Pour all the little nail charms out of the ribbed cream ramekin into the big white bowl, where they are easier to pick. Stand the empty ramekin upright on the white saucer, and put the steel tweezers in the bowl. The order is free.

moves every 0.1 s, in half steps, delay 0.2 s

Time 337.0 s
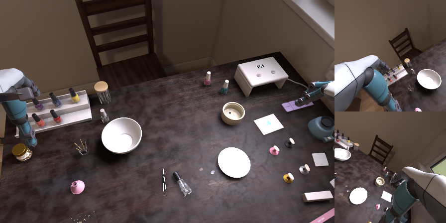C556 R594625329501600501470499595119t521486652i530630654m506630655e696584237 L418615326500600500530500404119t522514652i530370654m506370654e379622217

hold
L515506505501504502500t500497501i500503501m500504500
L540514512502510507500t500495501m500502500
L569524521505514512500t500483504i500511503m500506501
L586532528506518514500t500499500i500501500m500501500
L598536529508522515500m500501500e523506542
L603536531508524515500
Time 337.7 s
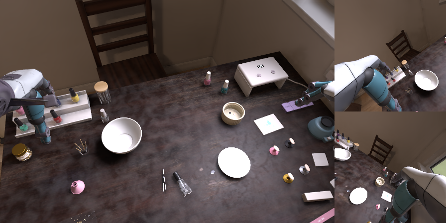C556 R594625329501600501470500595119t521486652i530630654m506630655e696584237 L430619330493600503521504402106t522503655i530378656m506375655e382624223

L606536530507524517500
L608540530507524517500
L607542532507524517500e537510557
L605540532507524517500e538510555
L605538532509524517500e538510553
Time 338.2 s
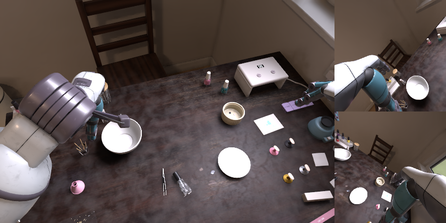C556 R594625329501600501470500595119t521486652i530630654m506630655e696584237 L456629339480597511499511401116t522510653i530373654m506374655e390626236

L606538530510524516500e546508556
L606540530508526515500e550512557
L605540532507526517500e548514554
L605542532507524517500e554512556
L605538532509524517500e559508555
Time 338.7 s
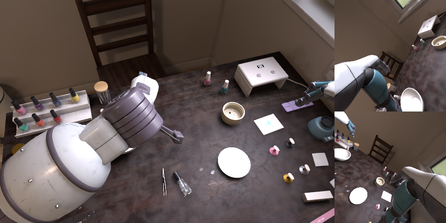C556 R594625329501600501470500595119t521486652i530630654m506630655e696584237 L482639348469592523475516404116t522510653i530373654m506374655e401629251

L606538530510524516500e558510551
L604540529510524516500e560510549
L604540529507526517500e563510548
L603540531507526517500e565510547
L603540531508524515500e565508542
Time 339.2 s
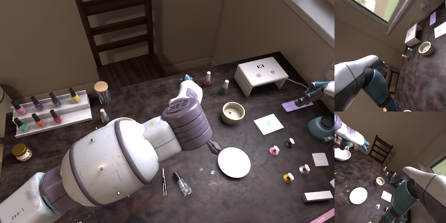C556 R594625329501600501470500595119t521486652i530630654m506630655e696584237 L508648357461585537453516413116t522510653i530373654m506374655e417631265

L604542529510524516500e569510542
L603540531509524517500e571510540
L603540531509526517500e574510539
L603542531508526515500e573508535
L602544531508526515500e572510530
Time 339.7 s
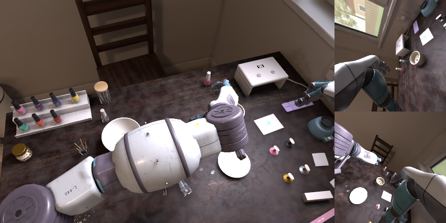C556 R594625329501600501470500595119t521486652i530630654m506630655e696584237 L535658367458575550434513426116t522510653i530373654m506374655e435632276

L599544532510524516500e575512529
L597550531509524517500e572516524
L593560532507526517500e571518521
L586566534508526515500e568518518
L568572531509522513500
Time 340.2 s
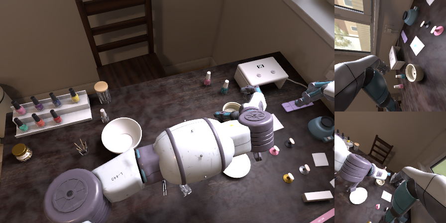C556 R595625329501600501470500595119t521486652i530630654m506630655e696584237 L560670376459565564418505442116t522510653i530373654m506374655e455635284

L548574527507518511500
L525570522504512507500
L508562515
L497540510
L497518503
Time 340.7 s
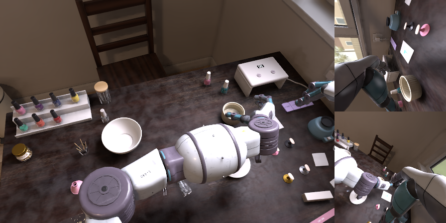C556 R595625329501600501470499595119t521486652i530630654m506630655e696584237 L571687382462559572411500454116t522510653i530373654m506374655e465643286

L498502501
hold
hold
hold
L491518508e498500499
L485536514
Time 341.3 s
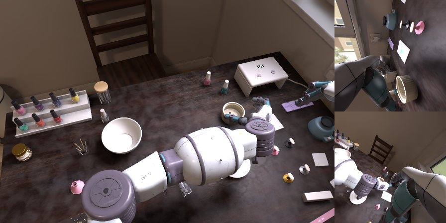C556 R594625329501600501470499595119t521486652i530630654m506630655e696585237 L571690383463559572411500454116t522510653i530373654m506374655e465645286

L483550522
L487554523500502500500t500496501i500503501m500501500
L490548520t500497501i500502501m500499500
L492536514t500491502i500505501m500502500
L496520507t500499500i500501500m500501500
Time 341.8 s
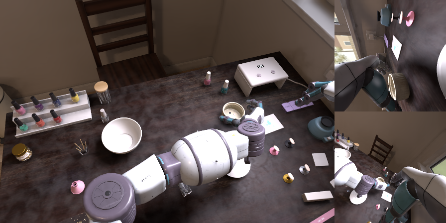C556 R594625329501600501470500595119t521486652i530630654m506630655e696584237 L567701388463559572411500454112t522508653i530375655m506374655e465650285

Lm500501500
L500500500t500492501i500503501m500504500
Lt500501500i500500499m500501500
Lt500498499i500503499m500504500
Lt499498499i500504499m500506500
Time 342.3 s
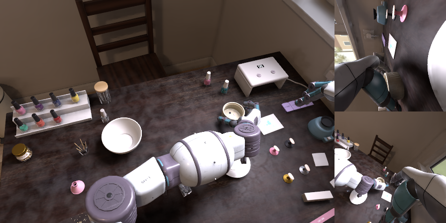C556 R594625329501600501470499595119t521486652i530630654m506630655e696584237 L567703389463559572411500454102t522501655i530379656m506377655e465652284

Lt500492499i500508500m500509500
Lt500490500i500510500m500511500
Lt500490500i500511500m500511500
Lt500494500i500511500m500511500
Lt500501500i500499500m500500499
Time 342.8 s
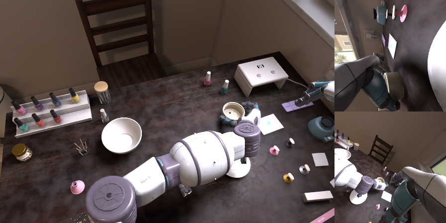C556 R594625329501600501470499595119t521486652i530630654m506630655e696584237 L567703389463559572411500454084t522494653i530390655m506389655e465652284

Lt500491500i500504500m500502499
Lt500479500i500509500m500504499
Lt501473499i500515500m500508500
hold
Lt501474498i500517499m500510499
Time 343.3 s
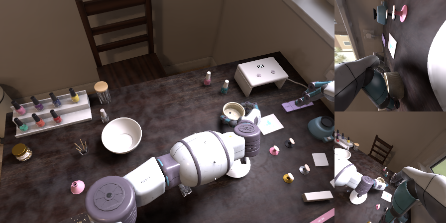C556 R594625329501600501470499595119t521486652i530630654m506630655e696584237 L567703389463559572411500454080t522492654i530392655m506390654e465652284

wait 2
L492478498
L483456495e479468502
L471428493497498497500e463450499
L463416491492498491500e458446500
L449406489486496485500e440444492
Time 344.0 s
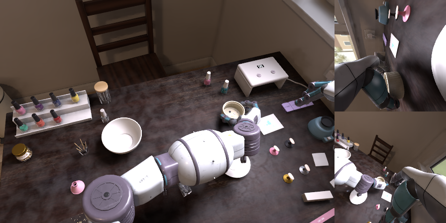C556 R595625329501600501470500595119t521486652i530630654m506630655e696584237 L565698388463559572411500454080t522492654i530392655m506391654e461647284

L431410486479494479500e424450483
L411424484478494477500e408462472
L398444480476494476500e400474464
L388470477476494476500e396488456
L384484476476494476500e398496451
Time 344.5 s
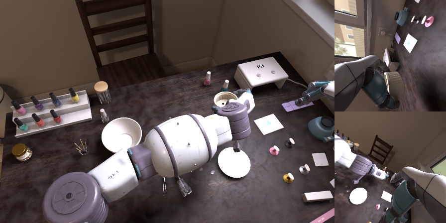C556 R595625329500600501470499595119t521486652i530630654m506630655e696585237 L549678383471573561413507450080t522492654i530392655m506391654e441636279

L380498476476494476500e400504445
L380498474474494475500e407506443
L380500474474494475500e412508440
L382500475474494475500e418510438
L382500477476492476500e425512438
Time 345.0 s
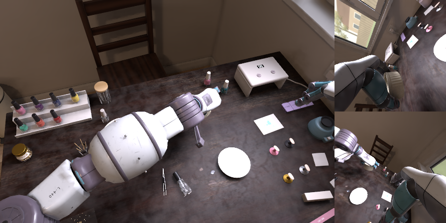C556 R594625329500600501470499595119t521486652i530630654m506630655e696585237 L520675376486589544418515444080t522492654i530392655m506391654e417637265

L380500476476492476500e431514438
L380502474476494476500e434518434
L380502474474494475500e445522440
L380502474474494475500e451520441
L380500476476494476500e456520445
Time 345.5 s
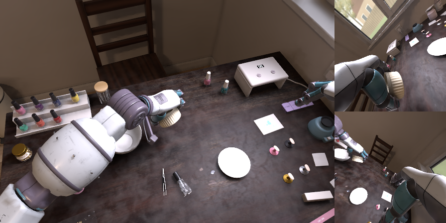C556 R594625329500600501470499595119t521486652i530630654m506630655e696585237 L491676368504597525425520436080t522492654i530392655m506391654e400641248

L384504478476494476500e463520449
L392504478478494477500e471518458
L406502480480496482500e479516466
L424502483484496485500e484510476
L457502491
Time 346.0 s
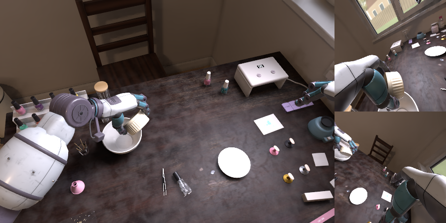C556 R594625329500600501470499595119t521486652i530630654m506630655e696584237 L464676361524597508433522429080t522492654i530392655m506391654e391646236

L482500499495498496500
L502500501
hold
hold
L498498499
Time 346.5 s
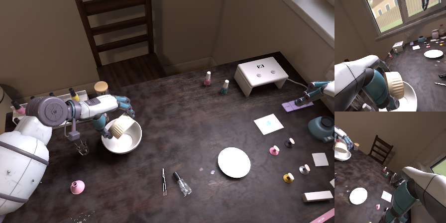C556 R594625329501600501470499595119t521486652i530630654m506630655e696584237 L456676359529596502435521427080t521492654i530392655m506391654e390646234

hold
hold
hold
L496506501490498491500
L493514502479496479500
L493520504475494474500t502474498i499516500
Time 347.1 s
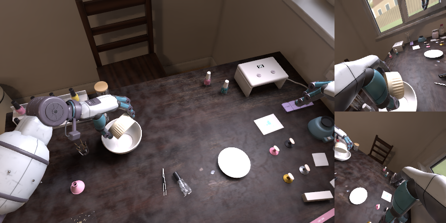C556 R595625329501600501470500595119t521486652i530630654m506630655e696584237 L456676358530596502436521427080t521492654i530392655m506391654e390647235

L493520504475492474500
L495520503475492474500
L494520500473494473500e516522511
L493516502475494474500e515518513
L494510505475494474500e516518511
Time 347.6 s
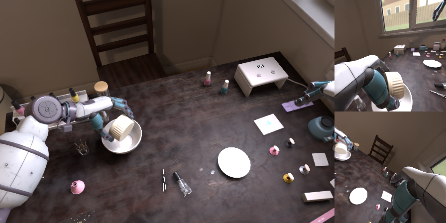C556 R594625329501600501470499595119t521486652i530630654m506630655e696584237 L455681358551584484445518419080t522492654i530392655m506391654e394653238

L497510503475494474500e517522513
L497508503475492474500e516522511
L495506503475492474500e516522511
L496506501475494474500
L496508501475494474500
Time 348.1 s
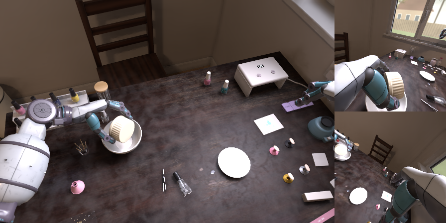C556 R594625329501600501470499595119t521486652i530630654m506630655e696584237 L455683359571565471454512412080t522492654i530392655m506391654e398658241

L497508503473494473500
L497510503473494473500
L498508501476494474500
L498504499486496483500
L501502498493498494500
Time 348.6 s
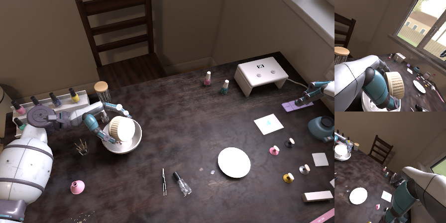C556 R594625329501600501470500595119t521486652i530630654m506630655e696584237 L454684359585538464460502408080t522492654i530392655m506391654e402665243

hold
hold
hold
hold
L516482496508502509500e487480494
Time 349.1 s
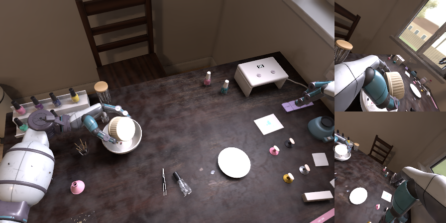C556 R595625329501600501470499595119t521486652i530630654m506630655e696584237 L454684359587532464461500408080t522492654i530392655m506391654e403666243

L534464491515504519500
L554448487525504528500
L566452482529506536500
L579458480532506539500
L588468478532506539500e478450491
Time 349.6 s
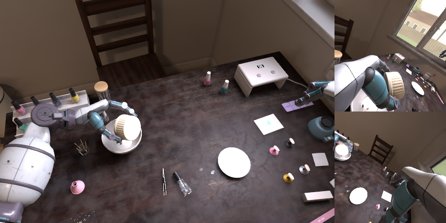C556 R595625329501600501470500595119t521486652i530630654m506630655e696584237 L464677357578553467458506410080t522492654i529392655m505391654e398659240

L593480476532506539500e482450497
L595486476533508541500e489448503
L595494474533508541500e497454510
L597496475534508539500e502446515
L598500473534506539500e508444521
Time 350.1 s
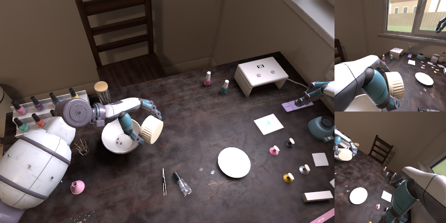C556 R594625329501600501470500595119t521486652i530630654m506630655e696584237 L486673352551584482449513415080t522492654i530392655m506391654e394646240

L598502473534506539500e515444527
L598500473534508539500
L595502474533508541500
L598502473533508541500
L598504473534506539500
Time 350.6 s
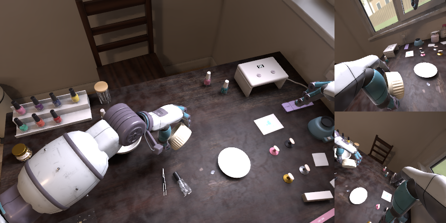C556 R594625329501600501470500595119t521486652i530630654m506630655e696584237 L510675347517598507438516423080t522492654i530392655m506391654e399633248

L598504473534506539500e565464561
L598508473533508541500e578464567
L598508473533508541500e591466571
L598514473533506541500e601474572
L595518474533506541500e610478571
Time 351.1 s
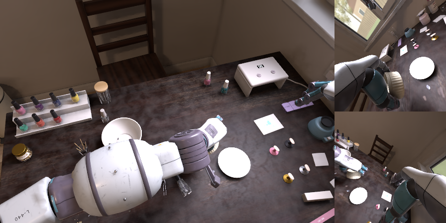C556 R594625329501600501470500595119t521486652i530630654m506630655e696584237 L533677342483592535428512431080t522492654i530392655m506391654e416624265

L592530473533508541500e624484567
L585546475533508541500e624496560
L575556479532506541500t500475498i499517499m501509500e628504553
L560566482524504532500e607518540
L545560489515502519500e580524526
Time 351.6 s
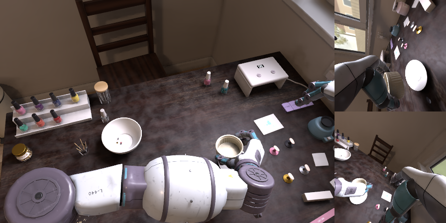C556 R595625329501600501470500595119t521486652i530630654m506630655e696584237 L554685337456567560421503438080t522492654i530392655m506391654e446622281

L530552492506502508500e548530514
L520538496e527522508
L509522498e511512503
Le504504501
hold
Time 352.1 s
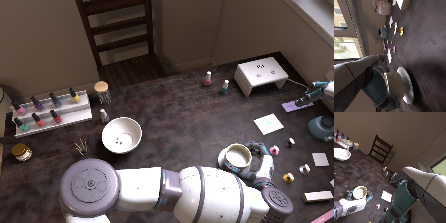C556 R595625329501600501470500595119t521486652i530630654m506630655e696584237 L562696336451559564420500440080t522492654i530392655m506391655e459627285

hold
L498502499
L498506499
L496510499
L496510501
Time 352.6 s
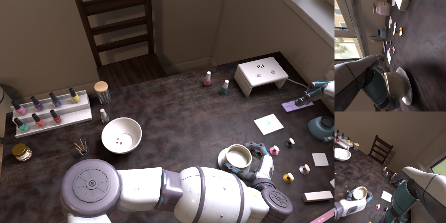C556 R594625329501600501470499595119t521486652i530630654m506630655e696584237 L562697336451559564420500440080t522492654i530392655m506391655e458627285

L496512501t499474498i499516499
L498512499
L500512500
L500510500
L500510500
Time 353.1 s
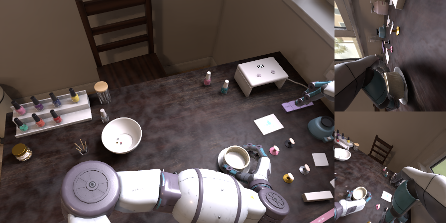C556 R594625329501600501470499595119t521486652i530630654m506630655e696584237 L561700336451559564420500440080t522492653i529392655m506391655e458630285

L501510498
L500512500
L500498500
hold
hold
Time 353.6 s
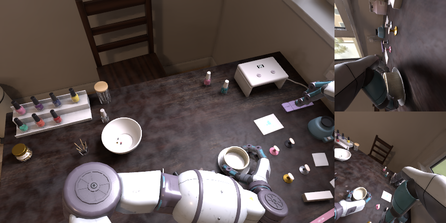C556 R594625329501600501470499595119t521486652i530630654m506630655e696584237 L561701336451559565420501440080t519492653i529392655m506391655e458631285

hold
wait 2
Lt501486500i500509500m500505500
L500500500t500499500i500501500m500501500
Lt500501500i500499500m500499500
hold
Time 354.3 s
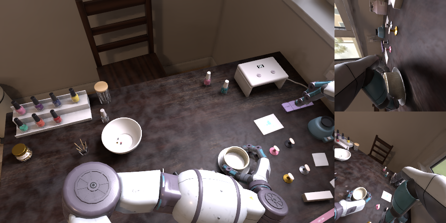C556 R594625329501600501470500595119t521486652i530630654m506630655e696584237 L561701336451559564420500440082t520494653i529391655m506390655e458631285

Lt499500500i500499500m500499500
Lt500501500i500499500m500499500
Lt500504500i500496500m500495500
Lt500508500i500491500m500492500
Lt501507500i500493500
Lm500497500
Lt501501500
hold
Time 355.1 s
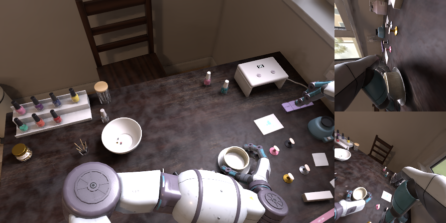C556 R594625329501600501470499595119t521486652i530630654m506630655e696584237 L561701336451559564420500440100t521503653i529382655m506381655e458631285

L502492499t500503500i500496500m500497499
L507478492t500505500i500495500m500495499
L510458486t500504500
L511444484m500498500e506464502
L510430488e508452500
L507424492e502450499
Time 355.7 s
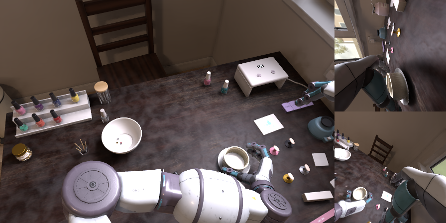C556 R594625329501600501470500595119t521486652i530630654m506630655e696584237 L562695334452559565420500440110t521507653i530377655m506377654e458627285

L504424495e497454497
L499434498e499462496
L499450502
L499476502
hold
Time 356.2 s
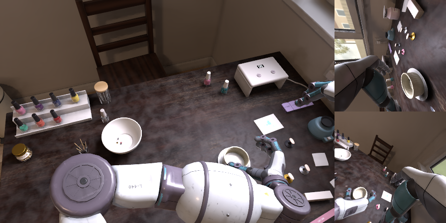C556 R594625329501600501470499595119t521486652i530630654m506630655e696584237 L563677332452559565420500440110t521507653i529377655m506377654e458616284

hold
L500500500
Li500499500
Lt500501500i498498500m500517498
Lt500504499i495496499m500544485
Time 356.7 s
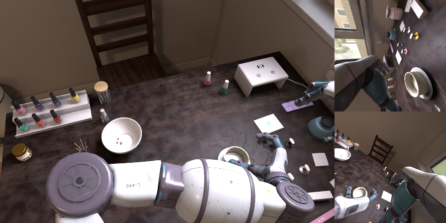C556 R594625329501600501470500595119t521486652i530630654m506630655e696584237 L563676333451559564420500440110t521507653i529377655m506377654e457616284

Lt500505499i493495499m502562458
Lt500505499m502547448
Li497497499m502524459
hold
Lm501503492
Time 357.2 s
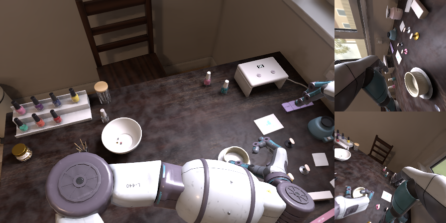C556 R594625329501600501470499595119t521486652i530630654m506630655e696584237 L563676333451559564420500440086t521513652i522371653m508443602e457616284

Lm501501495
L490500499498502499500t500498501i499503501
L470502495490504497500t500494501i499506502m500500498
L450504493483508495500t500491501i499509502
L438506490480512492500t500489501i500511501e405502467
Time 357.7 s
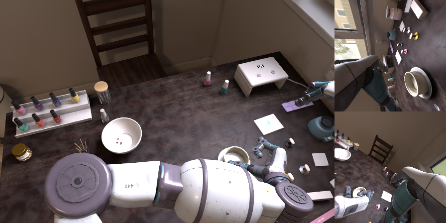C556 R595625329500600501470499595119t521486652i530630654m506630655e696584237 L561676332453561564419499441082t521512652i521373653m509446593e454616283

L434506491480512492500t500489500i500511500e401500462
L434506489477512493500i500510499e402498458
L434506491477512493500i500510500e409496454
L434506491478512491500t500499498i500510497
L434506491478512491500t500496500i501511492
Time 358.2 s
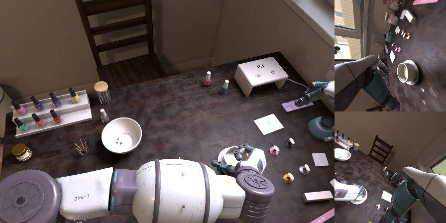C556 R595625329500600501470499595119t521486652i530630654m506630655e696585237 L546678329463574556413495450059t521497653i521390654m509446593e431616274

L434508491476512491500t500492500i502510486
L433508492475512493500t500491499i503509484
L433508492477512493500t501489492i503509489e431494446
L434508491478512491500t502488484i502509494e439492446
L434510491478512491500t502489482i501509499
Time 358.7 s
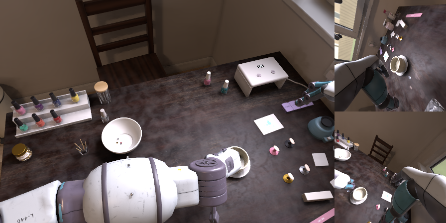C556 R594625329500600501470499595119t521486652i530630654m506630655e696585237 L530680325475586544408493461040t522487652i524408637m509446593e411616260

L435512493477512493500t501491487i500505500
L438518492477512493500t500492494i500504500
L442518493477510493500t500491498
L443522493477510493500t500501502i500503499m500500499
L449522495479510494500t501501500i500501500m499500500
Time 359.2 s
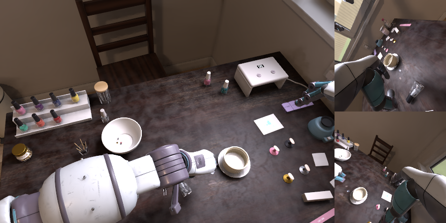C556 R594625329500600501470499595119t521486652i530630654m506630655e696585237 L514684322485594530404494472019t523471633i526417635m509446593e399618247

L453526496481510492500t501498499m499500500e476524474
L457526496481510492500t500495499m500500501
L461530497483508495500t500498499m501500500
L470530497484508497500t500495498i501505498m501500498
L473530498487508496500t500498500i500499500m500500499
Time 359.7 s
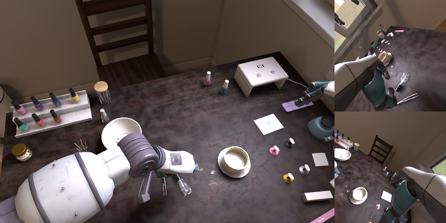C556 R594625329501600501470499595119t521486652i530630654m506630655e696585237 L503690320494599515402497482016t524468633i526418635m508446593e393625241

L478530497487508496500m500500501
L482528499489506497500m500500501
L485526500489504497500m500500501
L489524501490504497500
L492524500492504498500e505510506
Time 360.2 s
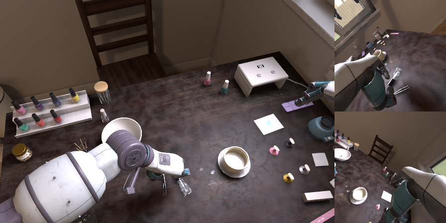C556 R594625329501600501470499595119t521486652i530630654m506630655e696585237 L498697319498600505401499488014t524466633i526417635m509446593e392632240

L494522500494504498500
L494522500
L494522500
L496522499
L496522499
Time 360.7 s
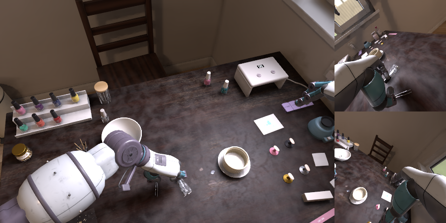C556 R594625329501600501470499595119t521486652i530630654m506630655e696585237 L496703319500600500400500491014t524466633i526417635m509446593e393635240

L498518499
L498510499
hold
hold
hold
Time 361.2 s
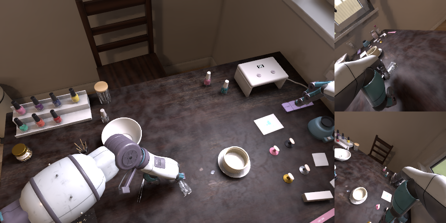C556 R594625329501600501470499595119t521486652i530630654m506630655e696585237 L495707319500600501400500491014t524466633i526417635m509446593e393637240

hold
L481494494498508499500
L457486489498516499500e488496484
L438482485500522500500e482494476
L433484486500526500500e481494473
L436494485499526502500
L443502487499522502500
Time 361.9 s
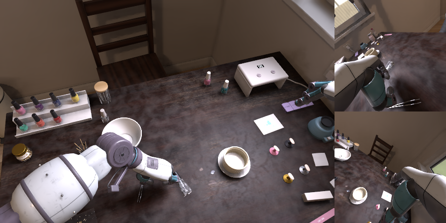C556 R594625329501600501470499595119t521486652i530630654m506630655e696585237 L487704316500600501400500502014t524466633i526417635m509446593e389637235

L461514490498514501500
L478520497498508501500
L494518500
L498508499499502502500
hold
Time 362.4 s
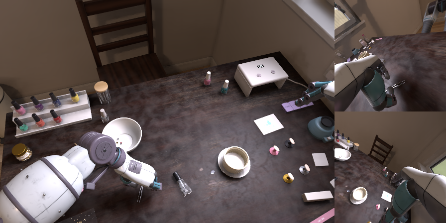C556 R594625329501600501470499595119t521486652i530630654m506630655e696584237 L476706313500600500401500516014t524466633i526417635m509446593e388639233

hold
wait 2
L501500502
hold
L502500501
hold
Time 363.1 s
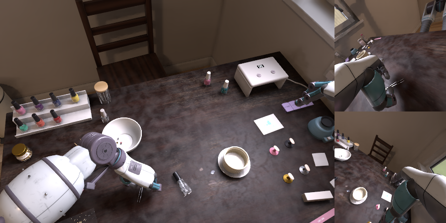C556 R594625329501600501470499595119t521486652i530630654m506630655e696585237 L476707314499600500401499517014t524466633i526417635m509446593e388639233

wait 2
L500502500
L498508501
L498512501
L498512501
L498510499
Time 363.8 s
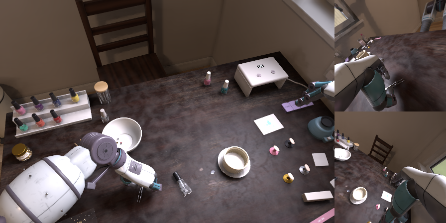C556 R594625329501600501470499595119t521486652i530630654m506630655e696584237 L476708314499600500401499517014t524466633i526417635m509446593e388640233

L498510499
L500512500
L500512500e500500500
L500512500e500498500
L500510500
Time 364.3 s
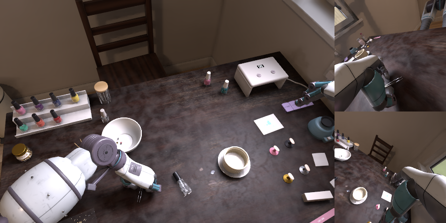C556 R594625329501600501470499595119t521486652i530630654m506630655e696585237 L476711314499600500401499517014t524466633i526417635m509446593e388641233

L500512500
L500498500i500500501
L498498499
hold
hold
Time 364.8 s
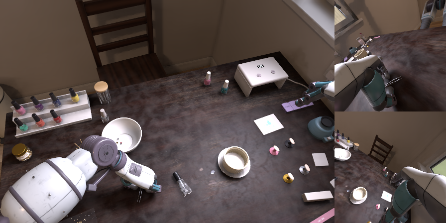C556 R594625329501600501470500595119t521486652i530630654m506630655e696584237 L476712314499600500401499517014t524466633i526417635m509446593e388641233

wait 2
Lt500497500i500503500
Lt500495500i500505500
hold
Li501505500
Li501505500
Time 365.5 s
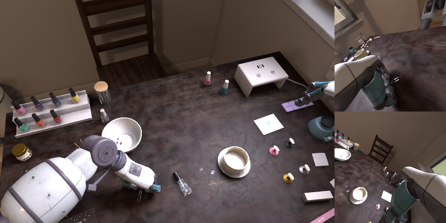C556 R594625329501600501470499595119t521486652i530630654m506630655e696584237 L476712314499600500401499517008t524462633i526422635m509446593e388641233

Lt500499500i501505500
Lt500498500i500505500
Lt500497500i500505500
Lt500496500i500505501
Lt500495500i501505501
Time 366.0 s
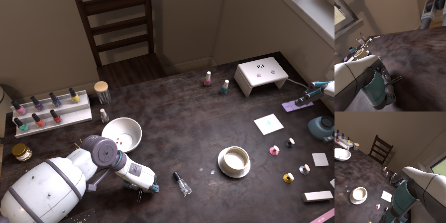C556 R594625329501600501470499595119t521486652i530630654m506630655e696584237 L476712314499600500401499517002t524460633i527429635m509446593e388641233

Lt500496500i501505500
Lt500496500
Lt500499499i500501499
Lt500498498i500502498m500500497
Lm500501496
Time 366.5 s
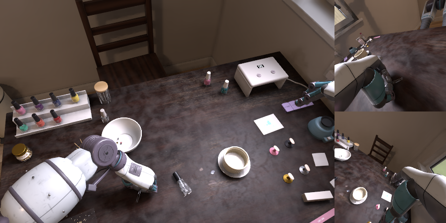C556 R594625329501600501470499595119t521486652i530630654m506630655e696584237 L476712314499600500401499517000t524455634i528434636m509446593e388641233

Lt500497498i500504498
Lm500500496
Lm500500496
Lm500500496
L500496500m500500496
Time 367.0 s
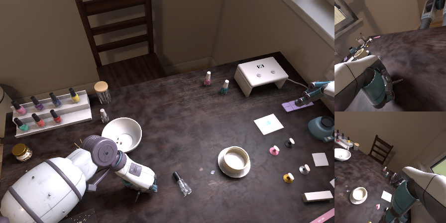C556 R594625329501600501470499595119t521486652i530630654m506630655e696584237 L476712314499600500401499517000t524455632i528435635m509446587e388641233

L499484502m500500496
L499468502
L499450504m500499498
L495436509e498468501
L492420520e503464509
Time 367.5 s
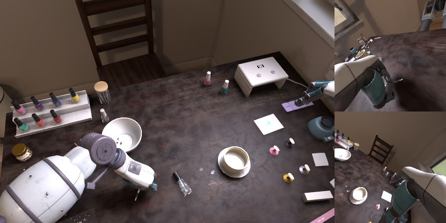C556 R594625329501600501470500595119t521486652i530630654m506630655e696584237 L476706314499600500401499517000t524455632i528435635m509446582e388639233

L485412535e509462517
L478420558e520466531
L468438580e529472542
L463462595e538484553
L459482602500500500500e545494557
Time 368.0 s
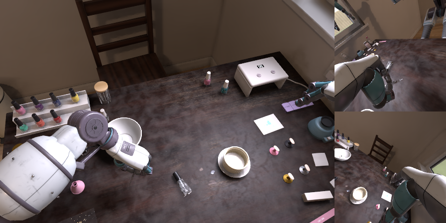C556 R594625329501600501470499595119t521486652i530630654m506630655e696584237 L471686325500600500401500517000t524455632i528435635m509445581e391630238

L458498606e552500562
L458504604e558502563
L462518593e559508562
L468524580e555508552
L476536558e544512540
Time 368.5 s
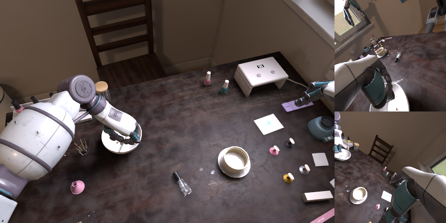C556 R594625329501600501470499595119t521486652i530630654m506630655e696584237 L460685351501600500401501517000t524455632i528435635m509445581e404630254

L487534536501500502500
L493522515
L498506506
hold
hold
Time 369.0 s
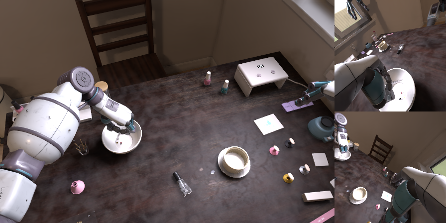C556 R594625329501600501470500595119t521486652i530630654m506630655e696584237 L456691359501600500401501517000t524455632i528435635m509445581e411633261

L498516501
L498534501
L498546501
L500548500
L500544500e502516501
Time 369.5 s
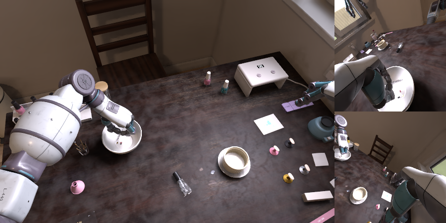C556 R594625329501600501470499595119t521486652i530630654m506630655e696584237 L456696359500600500401500517000t524455632i528435635m509445581e412636261

L502538501
L500526500
L500520500
Lt501497499i500502499m500500499
L500504500
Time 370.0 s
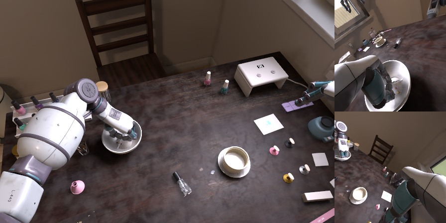C556 R594625329501600501470499595119t521486652i530630654m506630655e696585237 L456705359500600500401500517000t524455632i528435635m509445581e412640261

hold
hold
Lt500499500i500501500
Lt499500500i500501500
Lt500501500i500499500
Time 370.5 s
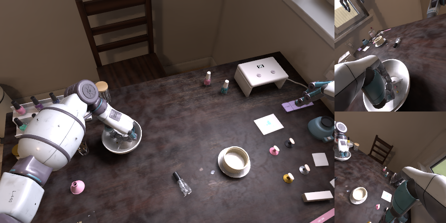C556 R594625329501600501470499595119t521486652i530630654m506630655e696585237 L456705359500600500401500517000t524454633i528435635m509445581e412640261

hold
Lt501501499i500498499
Lt501502500
Lt500505500i499493500m500500503
Lt500508501i499490501m500501507
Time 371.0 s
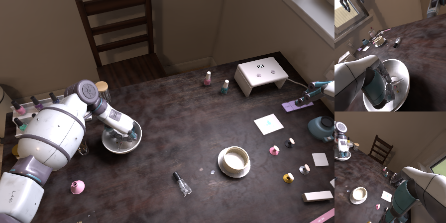C556 R594625329501600501470499595119t521486652i530630654m506630655e696585237 L456705359500600500401500517000t525456632i528433635m509445581e412640261

Lt500506501i499491501m500500507
Lt500502500m500500507
Lt500499500m500500506
hold
L500490500
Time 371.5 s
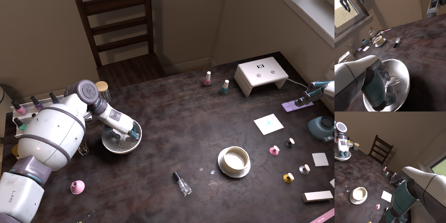C556 R594625329501600501470499595119t521486652i530630654m506630655e696585237 L456705359500600500401500517007t524462633i527423636m509446590e412640261

L500472500
L500450500
L500434500e495466496
L500422500t500503500i499497499m500500501e496458499
L500410500t500506500i499493499e497454497
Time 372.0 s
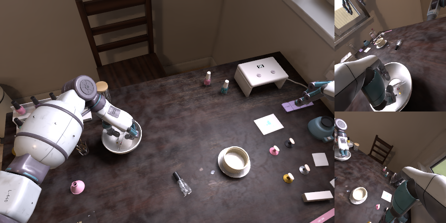C556 R594625329501600501470500595119t521486652i530630654m506630655e696584237 L456697359500600500401500517006t524461633i527423636m509446592e412636260

L500406500t500509500i499490500e499456502
L500408500t500511500i499489500e501454502
L500420500e504460501
L500432500i499496500e505466504
L500452500
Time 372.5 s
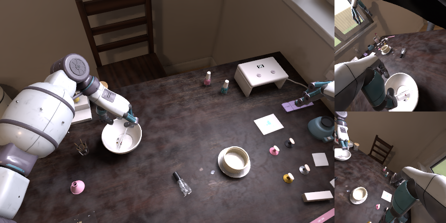C556 R594625329501600501470499595119t521486652i530630654m506630655e696584237 L456674359500600500401500517025t524473633i525410635m509446593e411625260

L500480500
hold
hold
hold
hold
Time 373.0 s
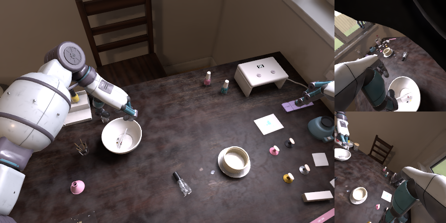C556 R594625329501600501470500595119t521486652i530630654m506630655e696585237 L456668359500600500401500517026t524475633i525409635m509446593e412622261

hold
hold
hold
hold
hold
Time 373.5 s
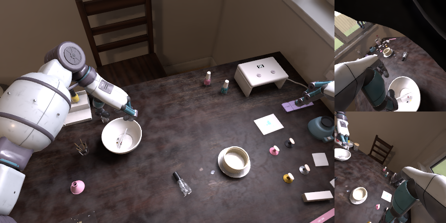C556 R594625329501600501470500595119t521486652i530630654m506630655e696585237 L456668359500600500401500517026t524475633i525409635m509446593e412622261

hold
hold
hold
hold
hold
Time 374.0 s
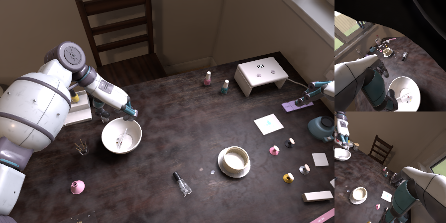C556 R594625329501600501470499595119t521486652i530630654m506630655e696585237 L456668359500600500401500517026t524475633i525409635m509446593e412622261

done
